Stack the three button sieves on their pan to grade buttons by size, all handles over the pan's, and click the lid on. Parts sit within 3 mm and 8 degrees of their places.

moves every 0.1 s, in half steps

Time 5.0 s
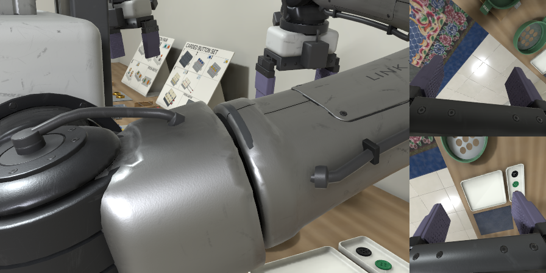C518 R534541415497599516594497535094e565510332 L462533481513599503581490443094e376506482

hold
B500502500
B500506499
B500513497
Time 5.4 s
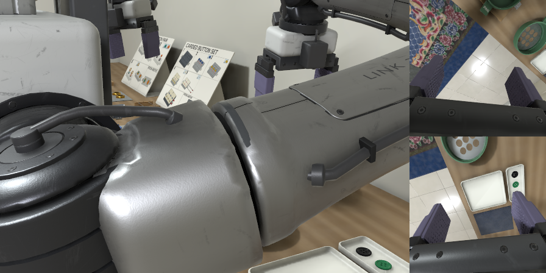C518 R534541416497599516594497534094e564510333 L461533482514599502581490442094e376506483

B500520496
B500526495
B500532493
B500538492
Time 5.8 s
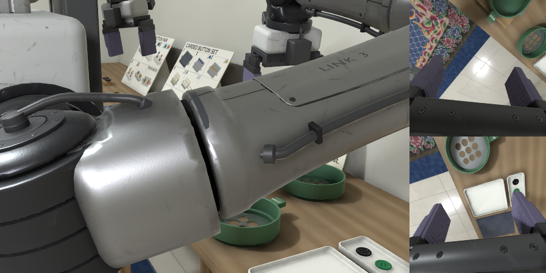C518 R530541424498599516594497533094e560510340 L458533492514599502580490441094e373506493

B500544491
B500549490
B499554489
B498559488
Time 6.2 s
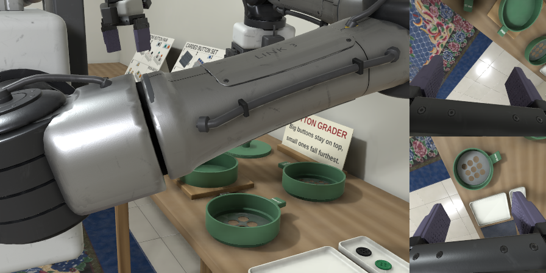C518 R522541441498599517595497530094e550510355 L453533511514599502578490439094e368506513

B498563487
B497566487
B496569486
B496571485
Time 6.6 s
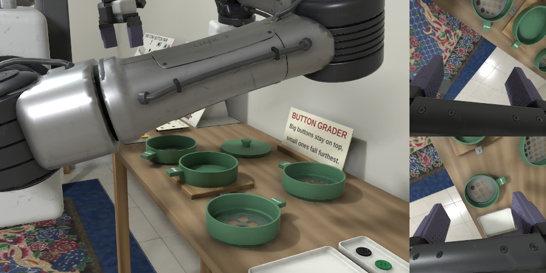C518 R512541463499599517596497526094e537510375 L446533535514599501576490436094e361506541

B495573485
B493575485
B493576485
B492576485
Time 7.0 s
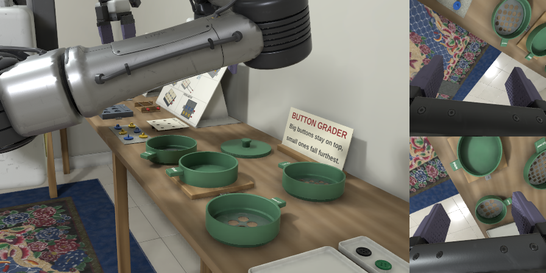C518 R500541487499599517598497522094e522510398 L437533562514599501573490432094e354506571

B491574485
B491573485
B490572485
B489570485
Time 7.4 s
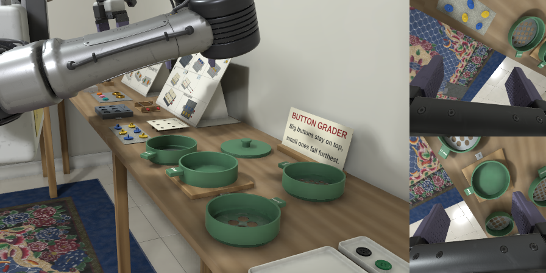C518 R489541510500599517598497518094e506510421 L429533588514599500570490429094e346506601

B489567486
B489563487
B489560488
B489555489
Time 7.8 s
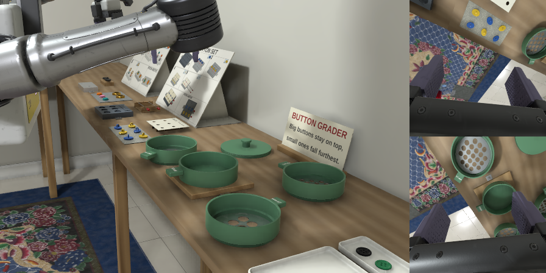C518 R479541531501599517599497514094e493510441 L422533611514599500567490427094e340506628

B490551489
B491545490
B491540492
B492534493
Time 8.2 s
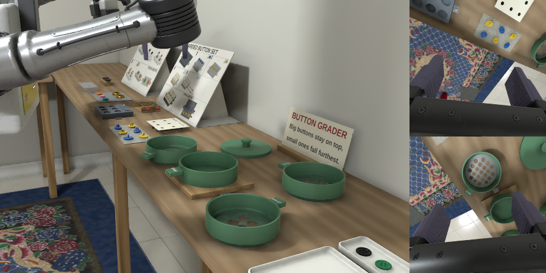C518 R472541545501599517599497511094e483510456 L417533627514599499565490425094e335506647

B493528494
B495522495
B497516497
B498509498
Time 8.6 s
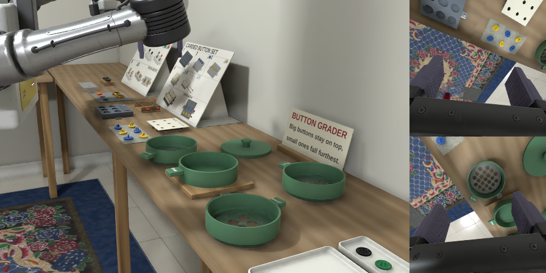C518 R469541552502599517599497510094e478510464 L415533634514599499564490424094e333506657

hold
hold
hold
hold
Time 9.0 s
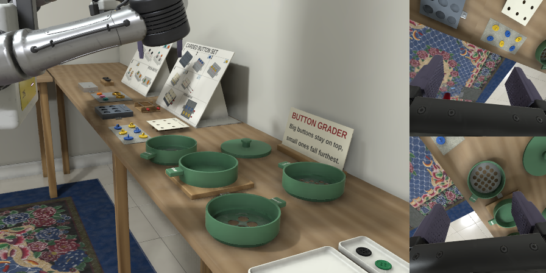C518 R469541551502599517599497510094e477510464 L415533634514599499564490424094e333506657

hold
hold
hold
hold
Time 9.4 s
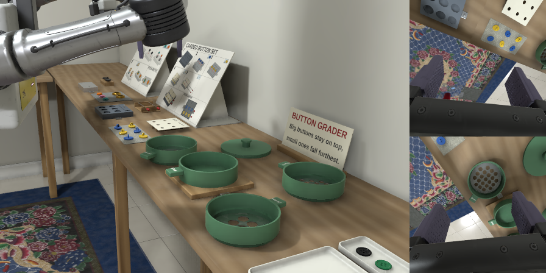C518 R468541552501599517599497510094e477510464 L415533634514599499564490424094e333506657

R512502492500508500500
R525506480502516501500
R545516459502530501500
R564526445504542500500
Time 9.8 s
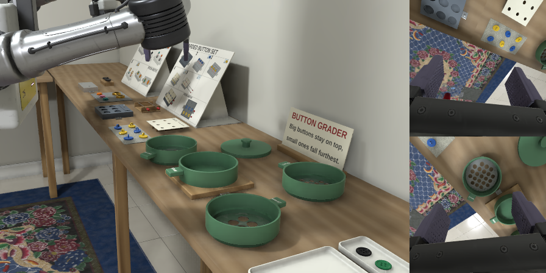C518 R475543546504598517600497494094e478511459 L415533634514599499564490424094e333506657

R576534435504552500500
R583540429504556500500
R585544428504558500500
R585546428505558498500
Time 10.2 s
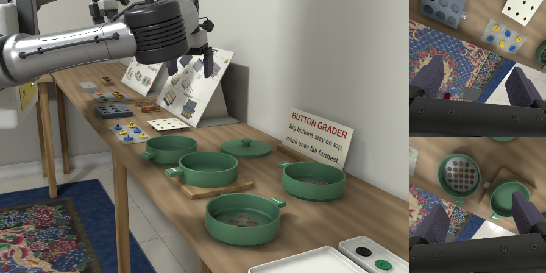C518 R493552531511598518589498455094e478517444 L415533634514599499564490424094e333506657

R585546428505560498500
R583546427505558498460
R583546427503558497460
R583548427503558497460
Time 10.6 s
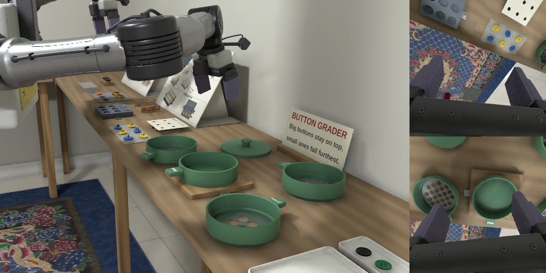C518 R511562516520597514562499421094e476523433 L415533634514599499564490424094e333506657

R583548429504558495500e491516467
R583548427502558494500e493516474
R583546427502558494460
R583548427502558494460
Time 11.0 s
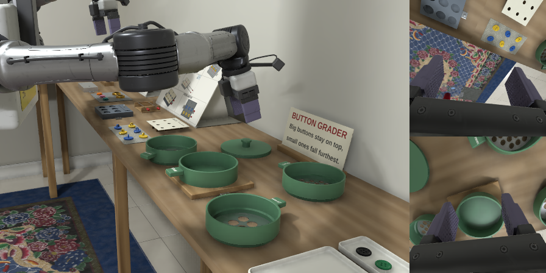C518 R528572501527596506524499403062e475527427 L415533634514599499564490424094e333506657

R581550428500558494468
R582550426500558494500
R582552426500558494500
R581550428500558494500
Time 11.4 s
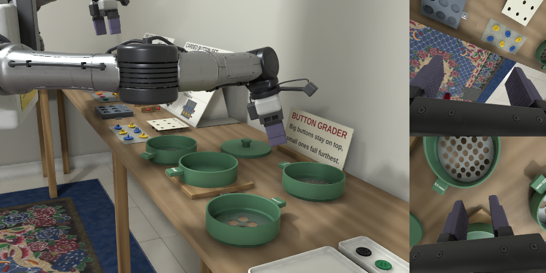C518 R543581487531595496487500401034e475533427 L415533634514599499564490424094e333506657

R574548434500554496500
R564542443498548495500
R548532458498536495500
R529522475499522497500
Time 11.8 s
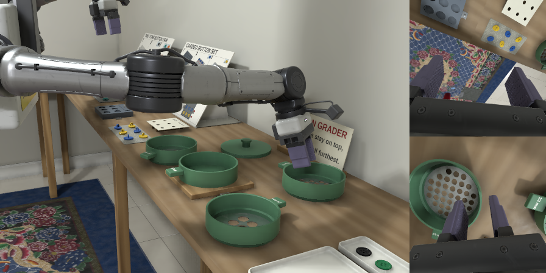C518 R558591474530594483452500412034e477538434 L415533634514599499564490424094e333506657

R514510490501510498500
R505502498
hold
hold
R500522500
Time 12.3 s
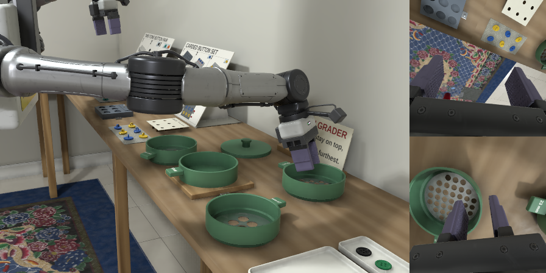C518 R559592473530594483450501414034e478539435 L415533634514599499564490424094e333506657

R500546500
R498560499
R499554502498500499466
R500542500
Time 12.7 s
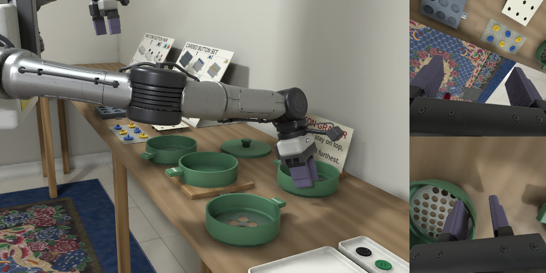C518 R559602473531594483450501414032e478544436 L415533634514599499564490424094e333506657

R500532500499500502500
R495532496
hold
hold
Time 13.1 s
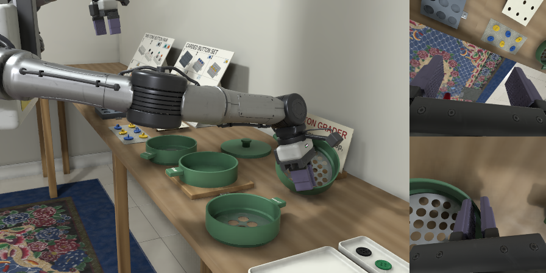C518 R559605474531594484450501413011e478546437 L415533634514599499564490424094e333506657

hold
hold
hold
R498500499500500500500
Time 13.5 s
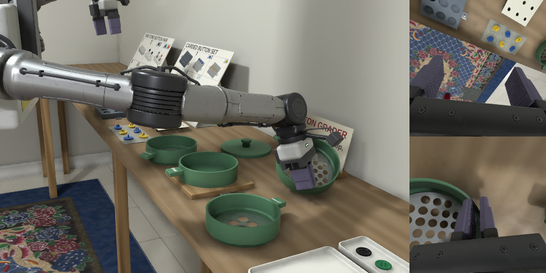C518 R559605474531594484450502413010e478546437 L415533634514599499564490424094e333506657

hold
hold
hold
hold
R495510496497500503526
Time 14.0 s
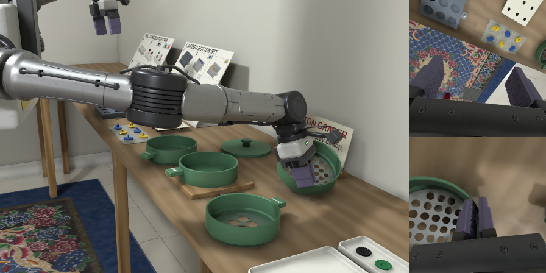C518 R559603475532594485450503413008e478545436 L415533634514599499564490424094e333506657

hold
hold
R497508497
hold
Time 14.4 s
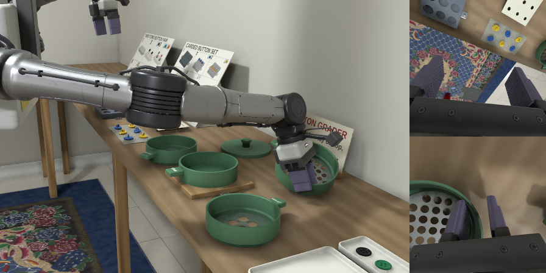C518 R559605474531594484450502413033e478546436 L415533634514599499564490424094e333506657

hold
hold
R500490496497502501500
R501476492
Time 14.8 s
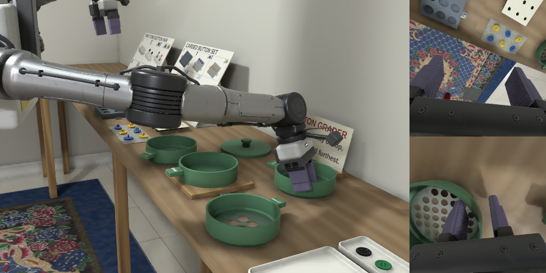C518 R559604474530594483450501413034e478545437 L415533634514599499564490424094e333506657

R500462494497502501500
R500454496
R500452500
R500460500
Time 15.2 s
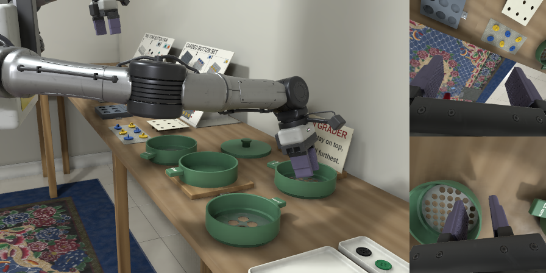C518 R559595473530594482449500414034e478541436 L415533634514599499564490424094e333506657

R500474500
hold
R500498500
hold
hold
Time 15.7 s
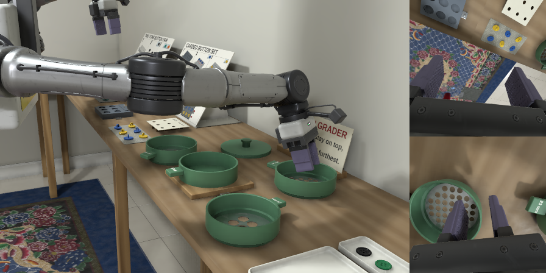C518 R559592473530594482449500414034e478539435 L415533634514599499564490424094e333506657

R496500505
R488500510500498500500
R482500514
R482502514502496501500
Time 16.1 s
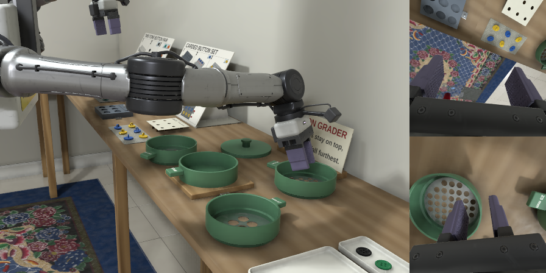C518 R556592475530594482450500413034e478539434 L415533634514599499564490424094e333506657

R487502512
hold
hold
R500504500
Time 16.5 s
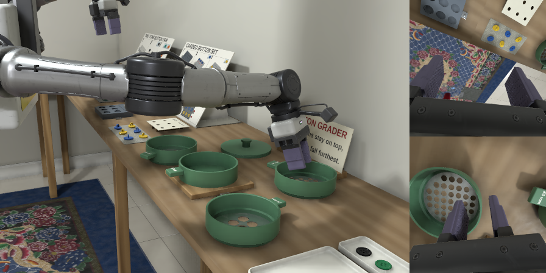C518 R555592476530594483451500413034e477539433 L415533634514599499564490424094e333506657

R500522500
R500544500
R499554502
R499552502500500500466
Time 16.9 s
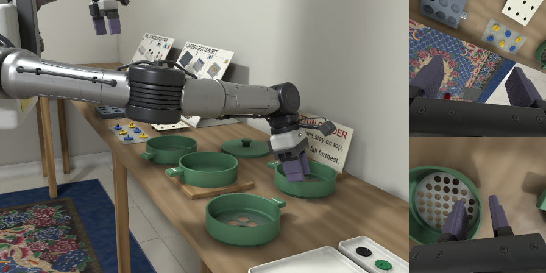C518 R555601476530594484451500413034e477543434 L415533634514599499564490424094e333506657

R500540500
R501526498
R501514498
hold
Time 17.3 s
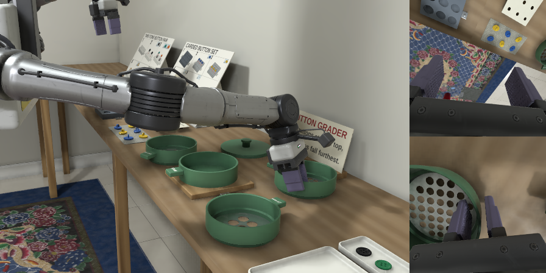C518 R555606476530594483451500413019e477546435 L415533634514599499564490424094e333506657

hold
hold
hold
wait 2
R500484500
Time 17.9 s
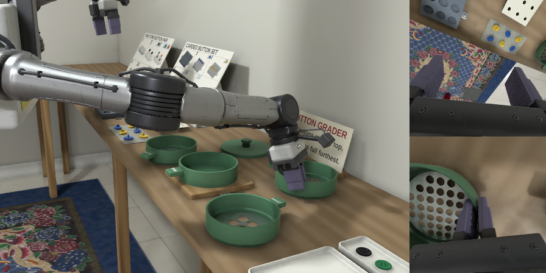C518 R555606476530594483451500413007e477546435 L415533634514599499564490424094e333506657

R500466500500498500500
R494440500501490498500
R484428498501476498500
R464430499502458501500
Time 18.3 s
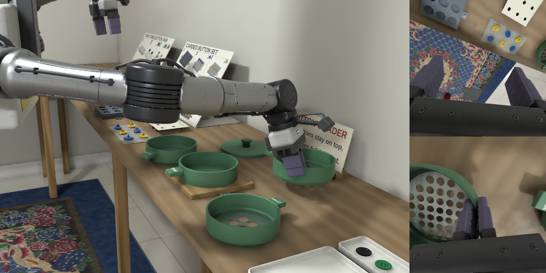C518 R553596476532594486459500409007e476541431 L415533634514599499564490424094e333506657

R448448502501444503500
R438466506500436500500
R436480512500434500500e471486436
R433488518502434501500e474490445
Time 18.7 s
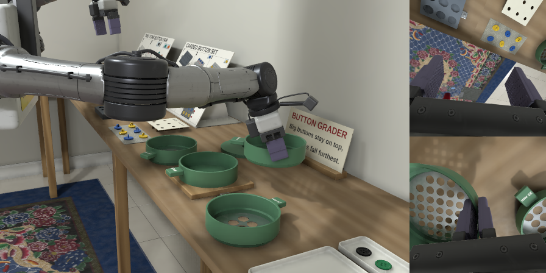C518 R543588477535594498495499400007e471537417 L415533634514599499564490424094e333506657

R431496523502436501500e475498452
R430504527502436501500e478504462
R430508531501436503500e482504469
R434510533499442502500
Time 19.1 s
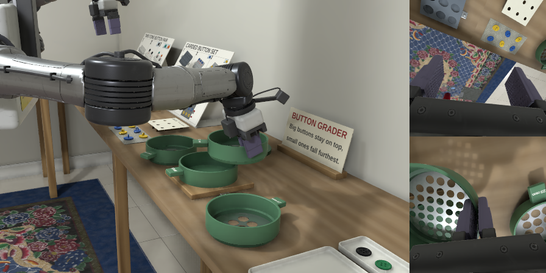C518 R528587482532594514541500409007e466536408 L415533634514599499564490424094e333506657

R439512532500448500500
R455512523502460501500
R471508515501474503500
R486504508501488503500
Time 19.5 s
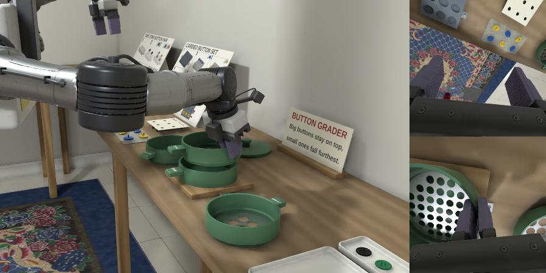C518 R517589487525594524570499429007e465538406 L415533634514599499564490424094e333506657

hold
hold
hold
R499508502
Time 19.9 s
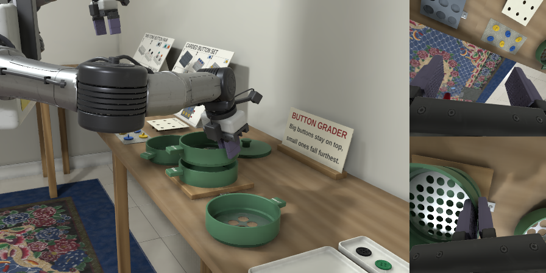C518 R516590488524594524571500430007e465538406 L415533634514599499564490424094e333506657

R499518502
R499520502
R500518500
R500514500
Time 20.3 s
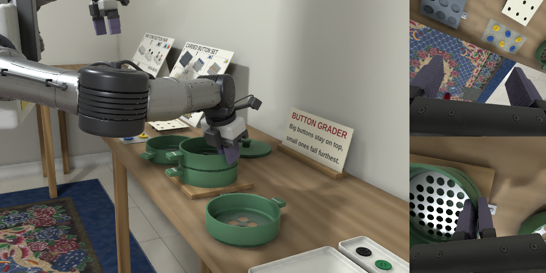C518 R516594488524594524571500430007e465540406 L415533634514599499564490424094e333506657

R500510500
R500504500
R500502500
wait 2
R500502500500498500527
R500500500
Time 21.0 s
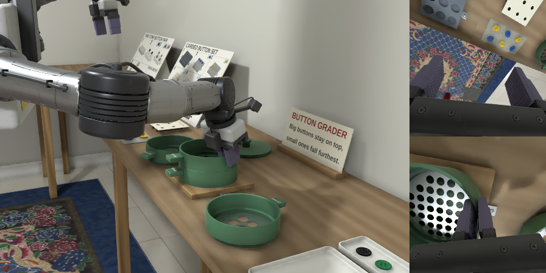C518 R516595488524594524571500430007e465540407 L415533634514599499564490424094e333506657

hold
hold
hold
hold
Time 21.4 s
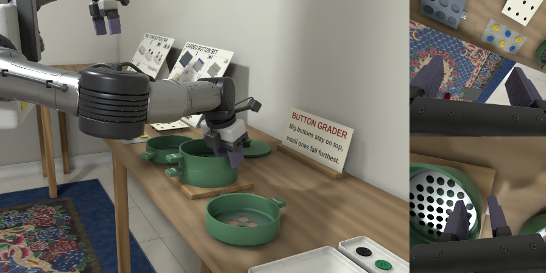C518 R516595488524594525572500431034e465540406 L415533634514599499564490424094e333506657

hold
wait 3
R500484500
R497466501
R488442515
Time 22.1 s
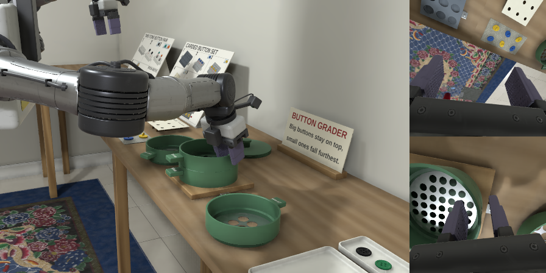C518 R516592488524594525572500431034e465539406 L415533634514599499564490424094e333506657

R476432536e510464514
R454446566500502500500e520468531
R436470589499502502500e529478547
R425488602499502502500e536486567
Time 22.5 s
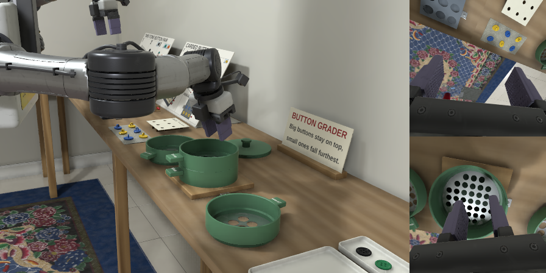C518 R507581500524594524571500430034e469533412 L415533634514599499564490424094e333506657

R424498604
R425504602499502502500
R425510602499502502500
R425514602499502502500
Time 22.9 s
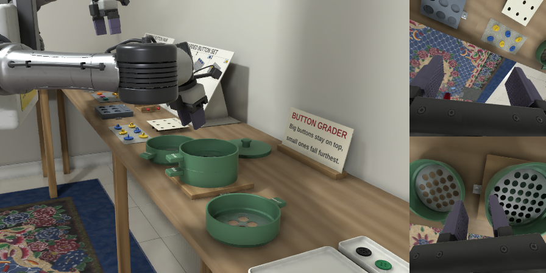C518 R491581522523594523570500429034e476533430 L415533634514599499564491424094e333506657

R423518601499502502500e527504604
R426522600499502502500e521508615
R428526599e514510615
R433530592500502500500
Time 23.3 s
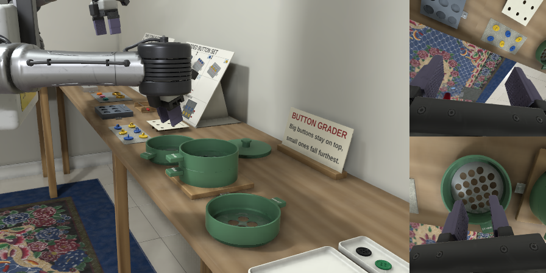C518 R475586543523595522569500428034e481534453 L415533634514599499564491424094e333506657

R440534580
R455528558499502502500
R472520534
R490512515
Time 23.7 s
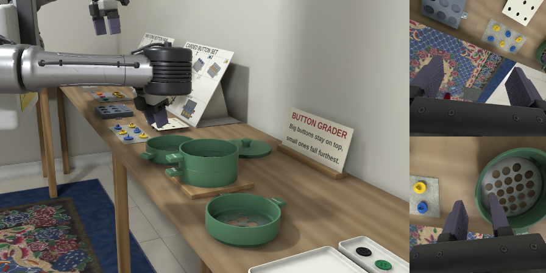C518 R465592556522595521568500427034e480538469 L415533634514599499564491424094e333507657

hold
R500500500
hold
R500504500
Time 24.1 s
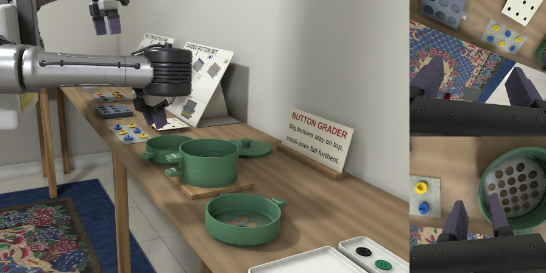C518 R465592557522595521568500427034e480539470 L415533634514599499564490424094e333507657

R501522498
R501542498
R498554499
R498552499500500500466
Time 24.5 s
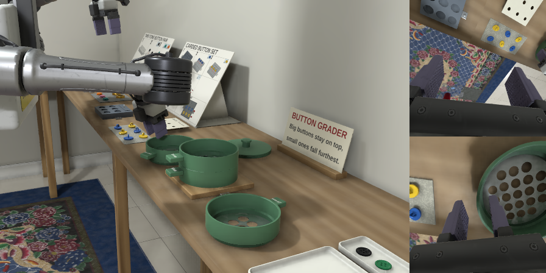C518 R465601556522595521568500427034e480543470 L415533634514599499564490424094e333507657

R500540500
R502526501
R500514500
hold
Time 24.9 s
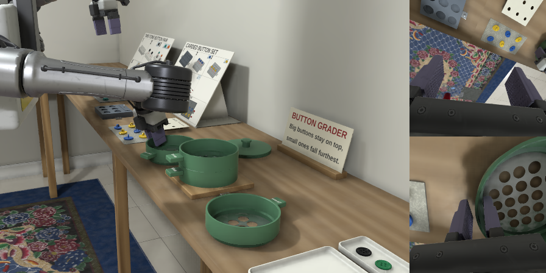C518 R465606556522595521568500427015e480548470 L415533634514599499564490424094e333507657

hold
hold
hold
R500484500
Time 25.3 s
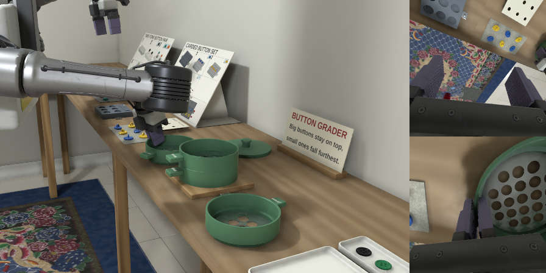C518 R465606556522595521568500427007e480548470 L415533634514599499564490424094e333507657

R502462501
R504428500501504498500e504448501
R510404495501510498500
R528392476498516499500
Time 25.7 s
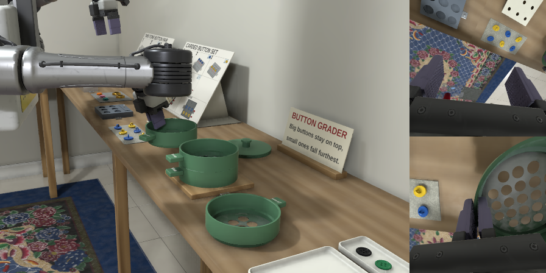C518 R466590556524595521565501424007e480539469 L415533634514599499564490424094e333507657

R546398453497522501500
R562424427500524500500
R573452408500524500500
R580480398500524500500
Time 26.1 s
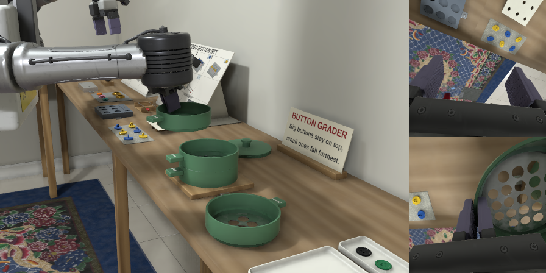C518 R480576540526595516551501414007e480530454 L415533634514599499564490424094e333507657

R580500396498524499500e488496397
R573516404498524499500
R567522414498522499500
R549520437500516500500
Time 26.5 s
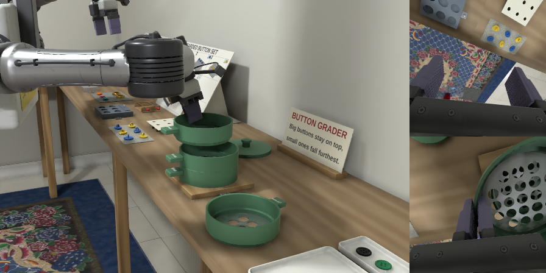C518 R493579522528595512537501407007e478531435 L415533634514599499564490424094e333507657

R530514460500510500500
R513508482498504499500
R506502496
hold
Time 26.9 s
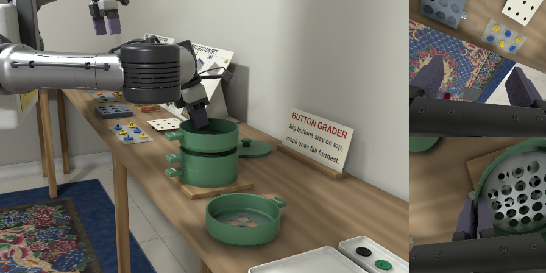C518 R498581517529595511533501406007e476533430 L415533634514599499564490424094e333506657

hold
R500508500
R503518499498502499500
R502520501
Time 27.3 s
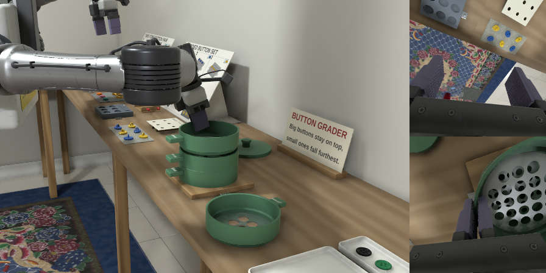C518 R498582517529595510533500406007e477534431 L415533634514599499564490424094e333506657

R502516501
R500514500
R500510500
R500504500
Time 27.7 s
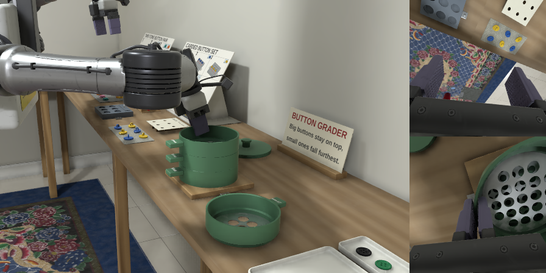C518 R498586517529595510532500405007e477535431 L415533634514599499564490424094e333506657

hold
hold
R500500500500500500527
hold
R500498500
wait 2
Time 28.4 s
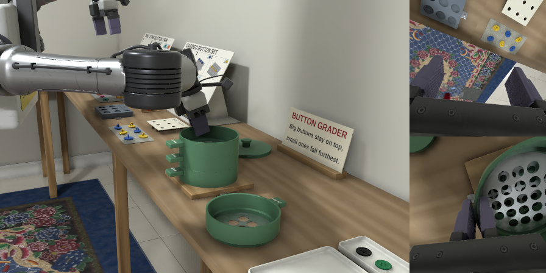C518 R498586517529595510532500405016e477535431 L415533634514599499564490424094e333506657

hold
hold
hold
R500486500
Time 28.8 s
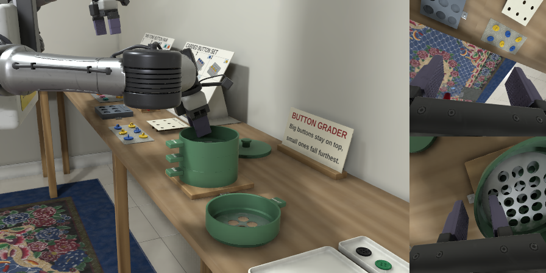C518 R498585517529595510532500405034e477535431 L415533634514599499564490424094e333506657

R501468496
R503444482500502500500
R503434458500508500500e486462465
R505446425500524500500e475466441
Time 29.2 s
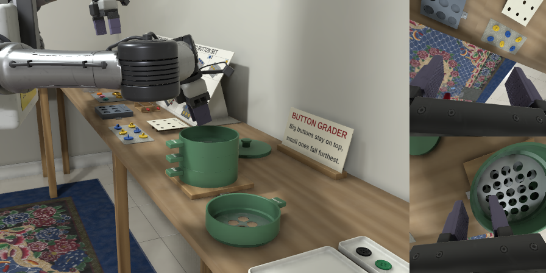C518 R498575513530595509530500405034e475530427 L415533634514599499564490424094e333506657

R509470397500538500500e465480423
R510490384500546500500
R509498381500550500500
R508506383500552500500
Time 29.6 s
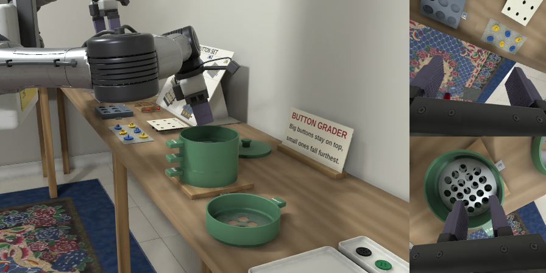C518 R500571493531595502504500400034e467528410 L415533634514599499564490424094e333507657

R509514386500552500500
R510518384497552501500e450506434
R507522385497550501500
R508524388498550499500
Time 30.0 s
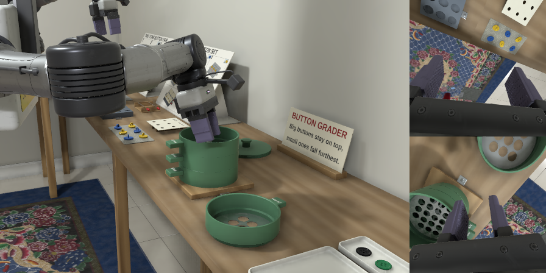C518 R502575466529595488462500407034e457530396 L415533634514599499564490424094e333507657

R508532390500552500500
R507538391500552500500
R506544393498550499500
R504550405498546499500e464512471
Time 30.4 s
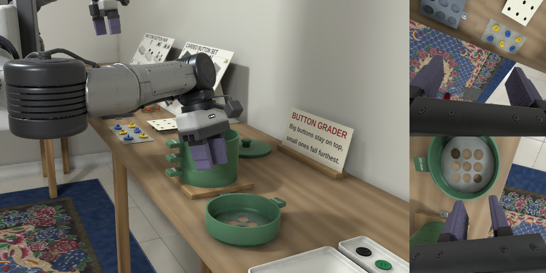C518 R504583443523595479431500428034e446535386 L415533634514599499564490424094e333507657

R505552420500542500500
R503542446500532500500
R501530468498520499500
R501514487
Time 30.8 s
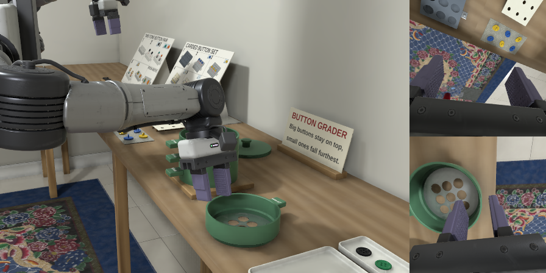C518 R505592430517595473416500446034e442537383 L415533634514599499564490424094e333507657

R501506496500502500500
hold
hold
R499522502
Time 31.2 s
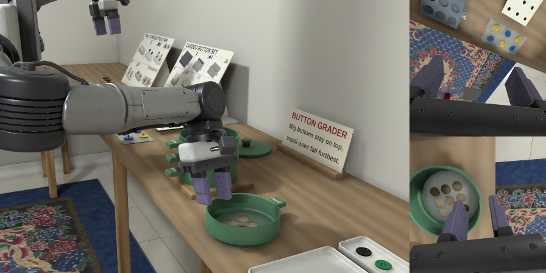C518 R505592429517595473415500447034e442537383 L415533634514599499564490424094e333507657

R499544502
R497556501
R500550500500500500466
R500540500
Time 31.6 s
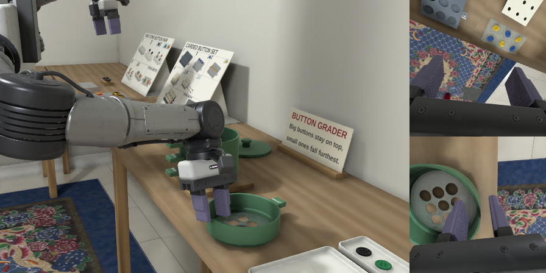C518 R505602430516595473415500447034e443540383 L415533634514599499564490424094e333507657

R500528500
hold
R500504500
hold
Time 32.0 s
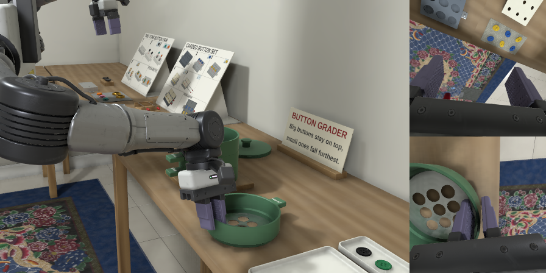C518 R505606430516595473415500447010e443542384 L415533634514599499564490424094e333507657

hold
hold
R500484500
R501466498500498500500
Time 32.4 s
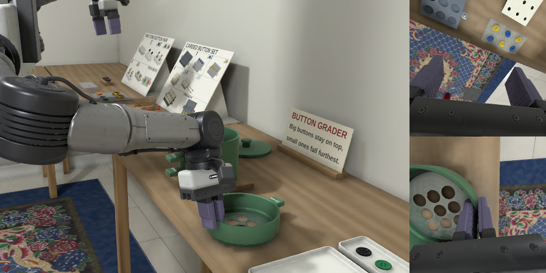C518 R505605430516595473415499447007e443541384 L415533634514599499564490424094e333507657

R507440494501486498500
R513422488501472498500
R522414481500450500500
R529420479500434500500e473472481 Le500500500
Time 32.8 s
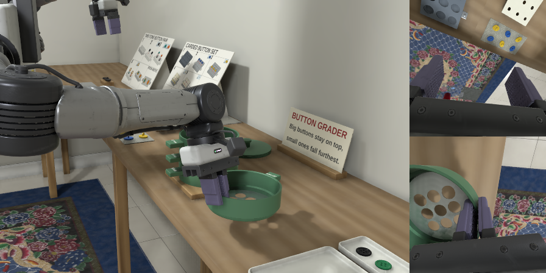C518 R507591427521595477428499430007e439537381 L415533634514599499564490424094e333507657

R533428491501428498500
R534436506501428498500
R534444524500428500500
R533450536500428500500
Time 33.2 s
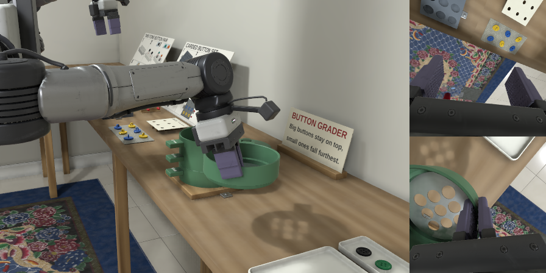C518 R514577428530595491473499404007e437533380 L415533634514599499564490424094e333507657

R531458548501428498500
R529464558501428498500
R528472568500430500500
R527478576502430501500e543488533
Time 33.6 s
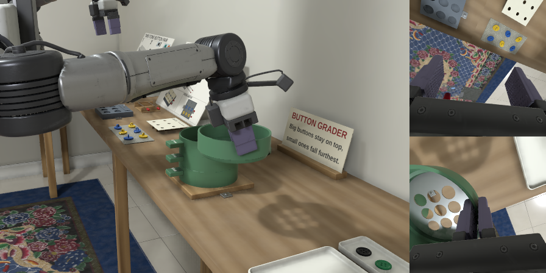C518 R520569440530595507525499403007e444532384 L415533634514599499564490424094e333507657

R522484583502430501500e542486535
R519488586501430498500
R515494591500430500500
R511496594502432501500
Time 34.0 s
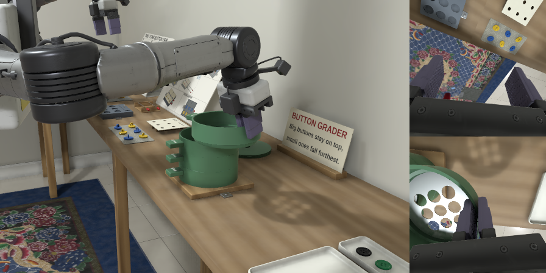C518 R524567458523595521570499428007e454530393 L415533634514599499564490424094e333507657

R506500596502432501500
R502502597502434501500
R497506599502434501500
R494506600500434500500e545500566
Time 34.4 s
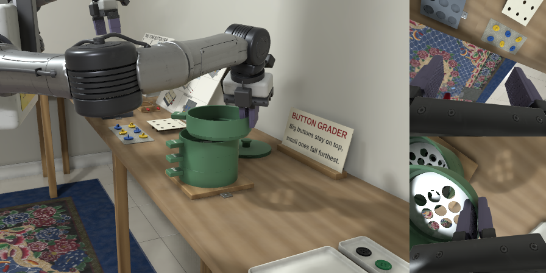C518 R525567478510595530595500470007e464531405 L415533634514599499564491424094e333506657

R490508601500434500500
R484510599500436500500
R480514591502440501500
R478512580502446501500
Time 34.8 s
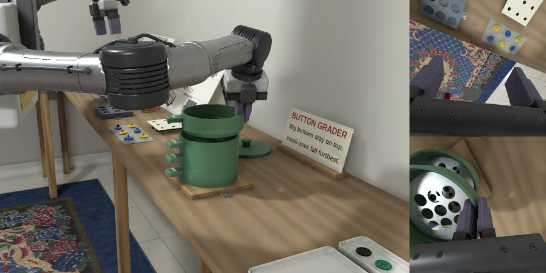C518 R521570499495595531599499516007e473532421 L415533634514599499564491424094e333506657

R484508558500460500500
R488506536499474502500
R494502517499488502500
hold
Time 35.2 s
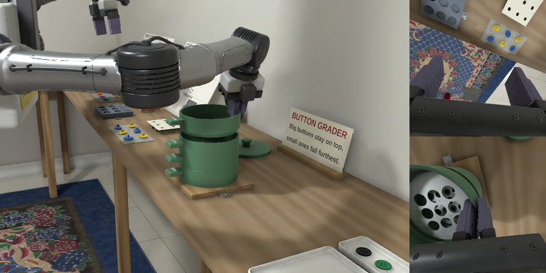C518 R519571508489595530593500537007e476533428 L415533634514599499564490424094e333506657

hold
hold
R501510498499502502500
R501518496499502504500
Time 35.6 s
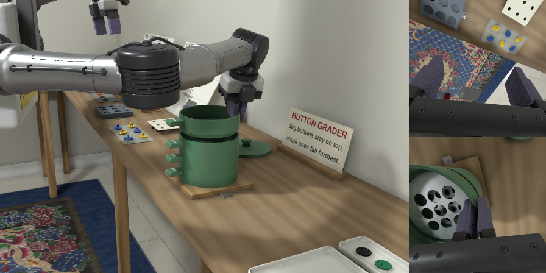C518 R519573508488595530593500536007e476534428 L415533634514599499564490424094e333506657

R500522496
R499516497
R500514500
R500510500
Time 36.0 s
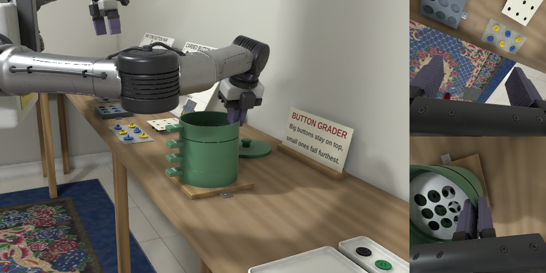C518 R519576507488595529593501536007e476536428 L415533634514599499564490424094e333506657

R500506500
hold
hold
R500500500500500500527
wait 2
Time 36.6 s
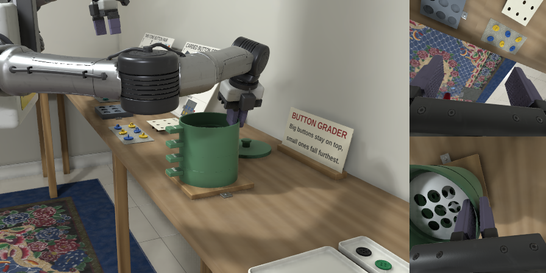C518 R519577507488595529593501536015e476536428 L415533634514599499564490424094e333506657

hold
hold
hold
hold
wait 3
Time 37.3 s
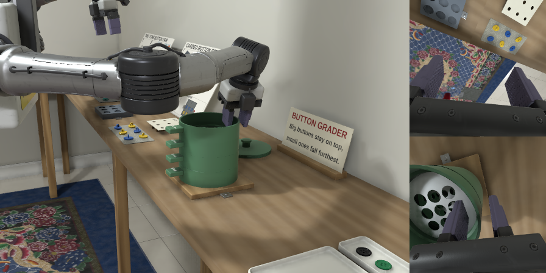C518 R519577507488595529593501536034e476536428 L415533634514599499564490424094e333506657

R500484500
R501466503500502500500
R503438508500506500500
R504426517500512500500e504458517
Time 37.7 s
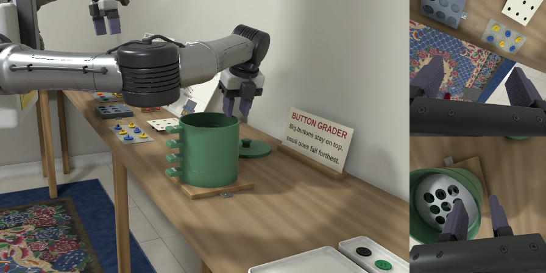C518 R519568508489595530594501533034e476533429 L415533634514599499564490424094e333506657

R512438547500532500500e508458535
R520468576500552500500
R524502590501560498500
R523522586503562499500
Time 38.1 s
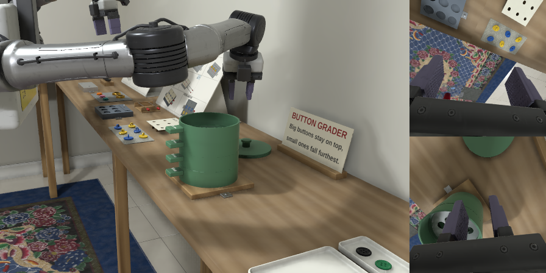C518 R523563524500595532600501498034e478527439 L415533634514599499564491424094e333507657

R521536579503562499500
R520542576501564498500
R521550574501564498500
R521554574503564499519
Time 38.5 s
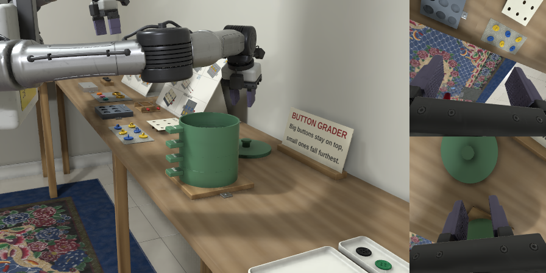C518 R527572539515595529589501454034e480528453 L415533634514599499564491424094e333506657

R521558570501564498500
R518560565501564498500
R517562562501562498500
R517566558501562498500
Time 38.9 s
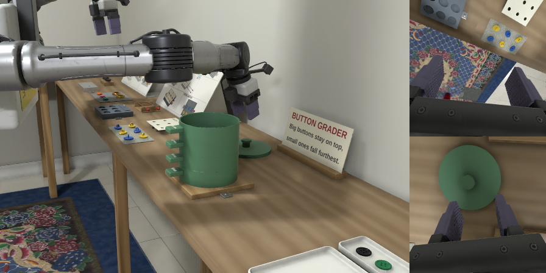C518 R531584553526594520559501419053e480532470 L415533634514599499564491424094e333506657

R515566551499558497500
R512560541499552497500
R507548526501540498500
R505532515501526498500
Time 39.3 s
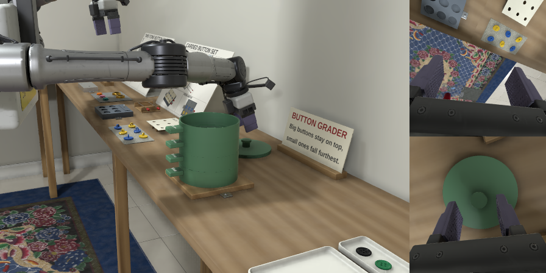C518 R533594561532594511531500405053e477538486 L415533634514599499564491424094e333506657

R503518503
R502506501
hold
R499500502500500500500
R499504502
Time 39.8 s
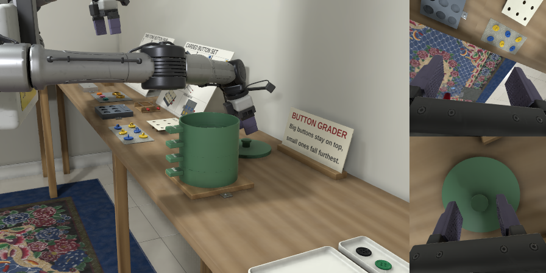C518 R533596561533594509526500404053e476540488 L415533634514599499564490424094e333507657

R500518500
R500536500
R500544500
R500544500500500500460
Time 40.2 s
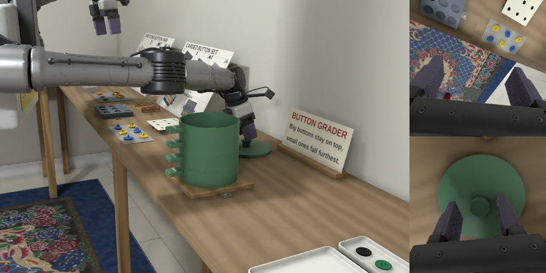C518 R533603561533594509526500404053e475543489 L415533634514599499564490424094e333507657

R500534500500500500460
R500522500500500500460
R501510498
R500504500500500500460
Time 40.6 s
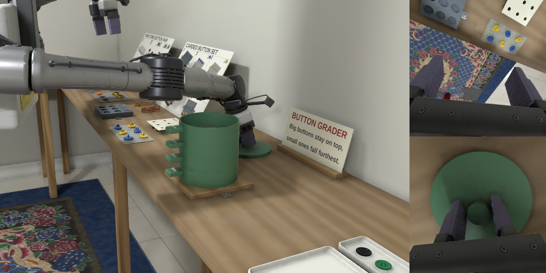C518 R533608561533594509526500404035e475546490 L415533634514599499564490424094e333507657

R500500500500500500465
hold
hold
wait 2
R500484500
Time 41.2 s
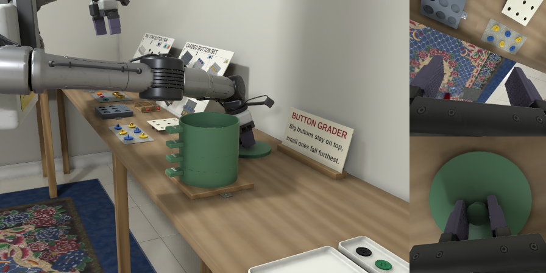C518 R533608561533594509526500404030e475546490 L415533634514599499564490424094e333507657

R500462500
R500428500500502500500
R501402498
R497380490500502500500
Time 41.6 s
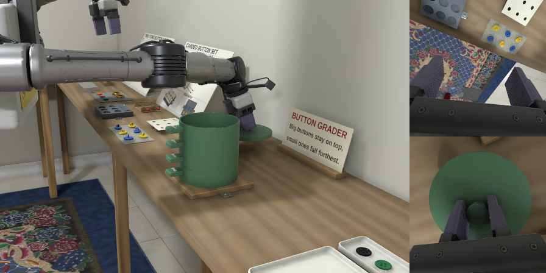C518 R533591561533594509525500403030e476539488 L415533634514599499564490424094e333507657

R490374481500504500500e508416469
R480382456e510418440
R468396432499504502500
R456418406499504502500
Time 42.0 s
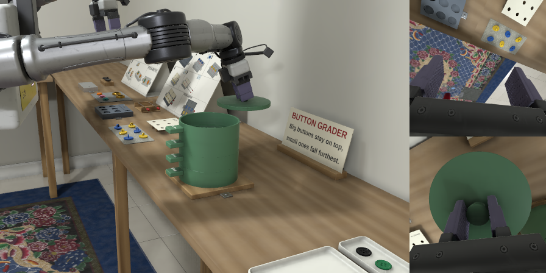C518 R528568551534594508523500403030e478522476 L415533634514599499564490424094e333507657

R449438393499504502500
R443462384499504502500
R440478381499504502500
R440496377499506502500
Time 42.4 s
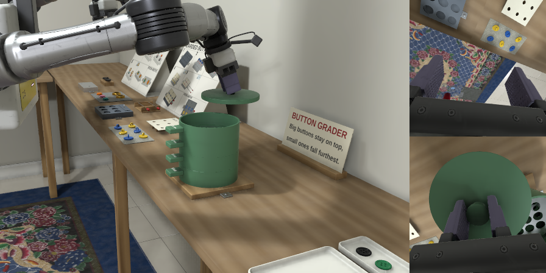C518 R516560527534594507520500402030e478514449 L415533634514599499564490424094e333507657

R441506379e472492376
R445516387499504502500
R450520400499504502500
R464520426
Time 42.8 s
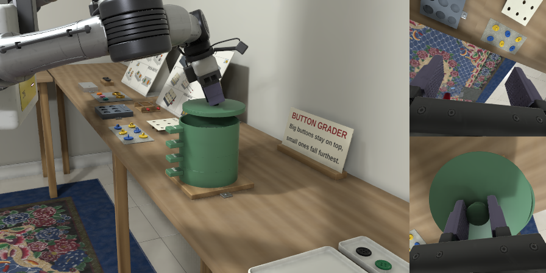C518 R506563504534594506517500401030e471514424 L415533634514599499564490424094e333507657

R477514453
R490508477
R497504492500502500500
R500502500
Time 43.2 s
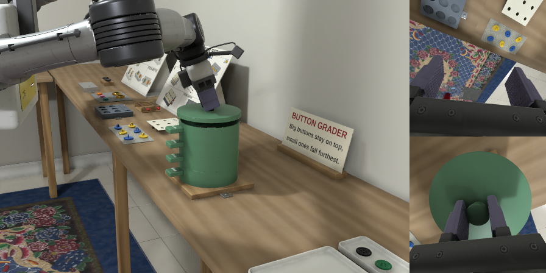C518 R504564500534594506516500401030e469515418 L415533634514599499564490424094e333507657

hold
hold
R500508500
R502516501
R502518501
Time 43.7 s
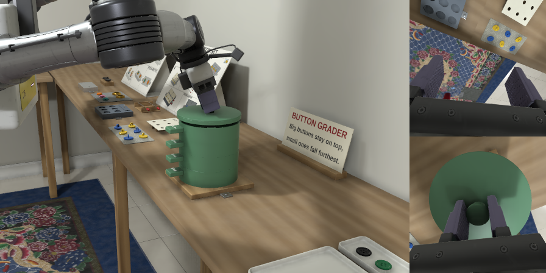C518 R504566500534594506516500401030e469516418 L415533634514599499564490424094e333507657

R500516500
R500514500
R501514498
R499514497
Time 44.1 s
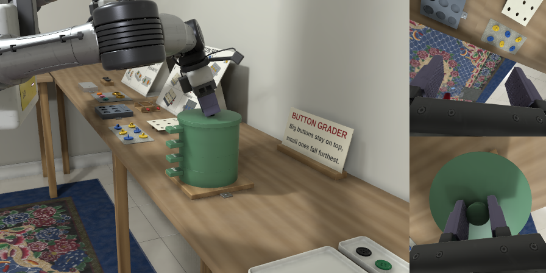C518 R504567500534594505516499401030e470517419 L415533634514599499564490424094e333507657

R499514497
hold
hold
R499500497
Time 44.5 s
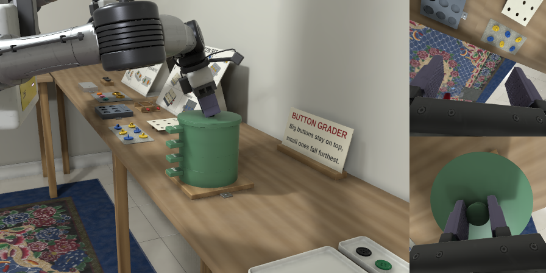C518 R504568500534594505516499401030e470517419 L415533634514599499564490424094e333507657

R499488497
R499480497
R500478500
R502486501e497486501
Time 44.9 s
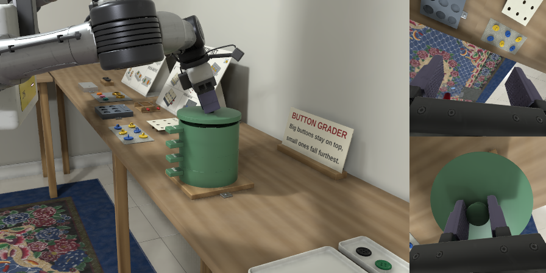C518 R504565500534594506516500401030e469516418 L415533634514599499564490424094e333507657

hold
hold
hold
R500508500504500500500
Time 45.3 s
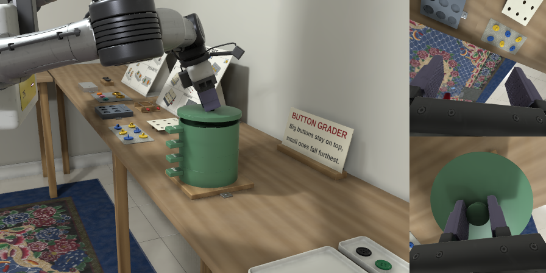C518 R504564500534594506516500401030e469515418 L415533634514599499564490424094e333507657

R500514500507500498500
R500518500505500498500
R500516500
R500514500
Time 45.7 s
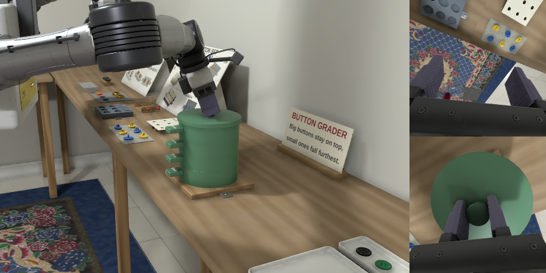C518 R504568500535593509516503401030e469517417 L415533634514599499564490424094e333507657

R500512500
hold
R500502500
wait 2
R500508500
R498512499
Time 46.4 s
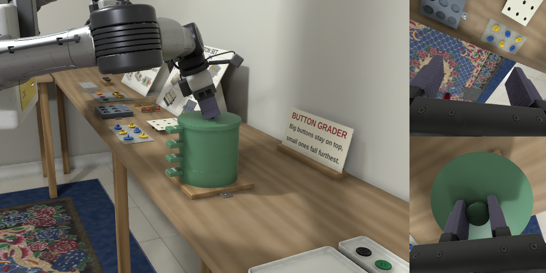C518 R504569500535593509516504401030e469518417 L415533634514599499564490424094e333507657

R498518499
R498522499
R498524499
R498524499
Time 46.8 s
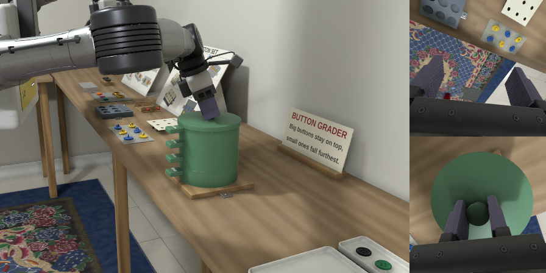C518 R504569500535593509516504401030e469519416 L415533634514599499564490424094e333507657

R498518499
R498512499
R500506500
R500500500
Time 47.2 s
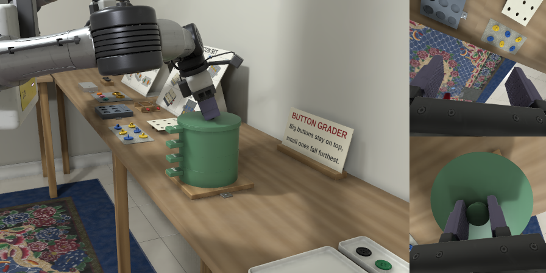C518 R504569500535593509516504401030e469519416 L415533634514599499564490424094e333507657

hold
hold
R500500500500500500521
hold
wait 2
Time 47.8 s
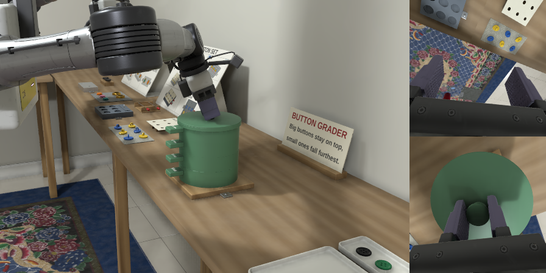C518 R504569500535593509516504401030e469519416 L415533634514599499564490424094e333507657

hold
hold
hold
hold
R500498500
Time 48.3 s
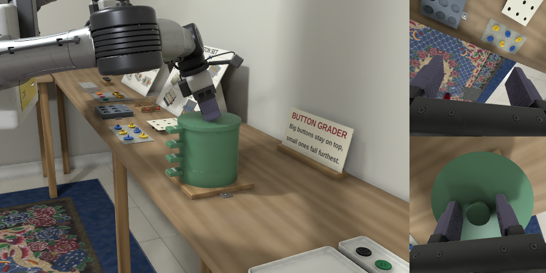C518 R504569500535593509516504401051e469519417 L415533634514599499564490424094e333507657

R500486500
R499472497
R497452480
R494436459497504501500e474470467
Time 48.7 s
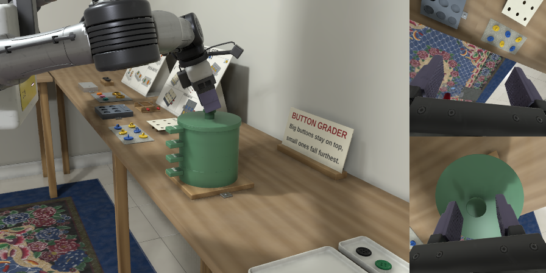C518 R503562497535593509516504401051e468517415 L415533634514599499564490424094e333507657

R487432433497508501500e461468451
R483438416497508501500e451478437
R480448405497510501500e444490427
R479454402497510501500
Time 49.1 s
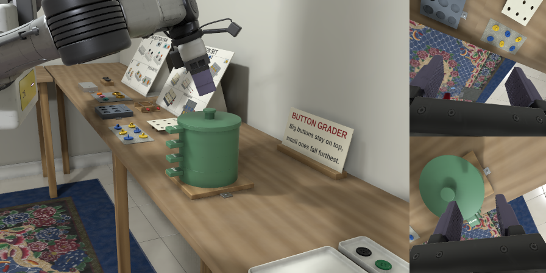C518 R500550482535594506510502401051e458512402 L415533634514599499564490424094e333507657

R480468405497510501500
R482482412497508503500
R487498433497508503500
R492506459
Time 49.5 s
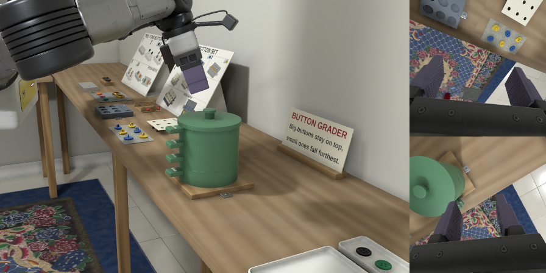C518 R497546463534594502504500400051e447515390 L415533634514599499564490424094e333507657

R496508483498502499500
R500504496
hold
hold
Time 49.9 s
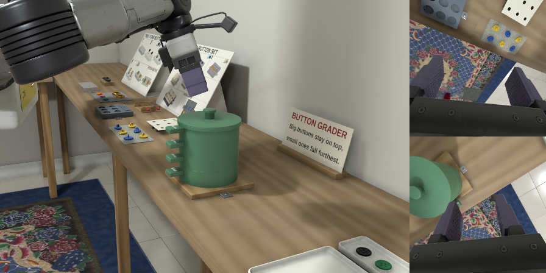C518 R496547462534594501503500400051e446516389 L415533634514599499564490424094e333507657

hold
hold
hold
hold
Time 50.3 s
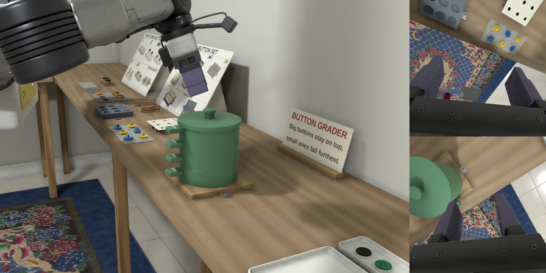C518 R496547462534594501503500400051e446516389 L415533634514599499564490424094e333507657

hold
hold
hold
hold
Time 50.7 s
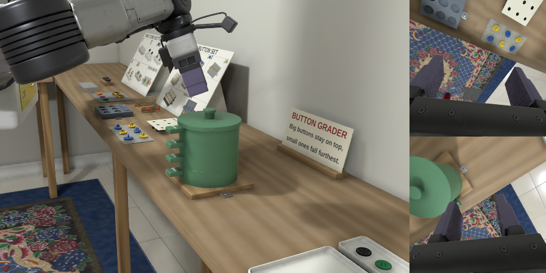C518 R496547462534594501503500400051e446516389 L415533634514599499564490424094e333507657

done
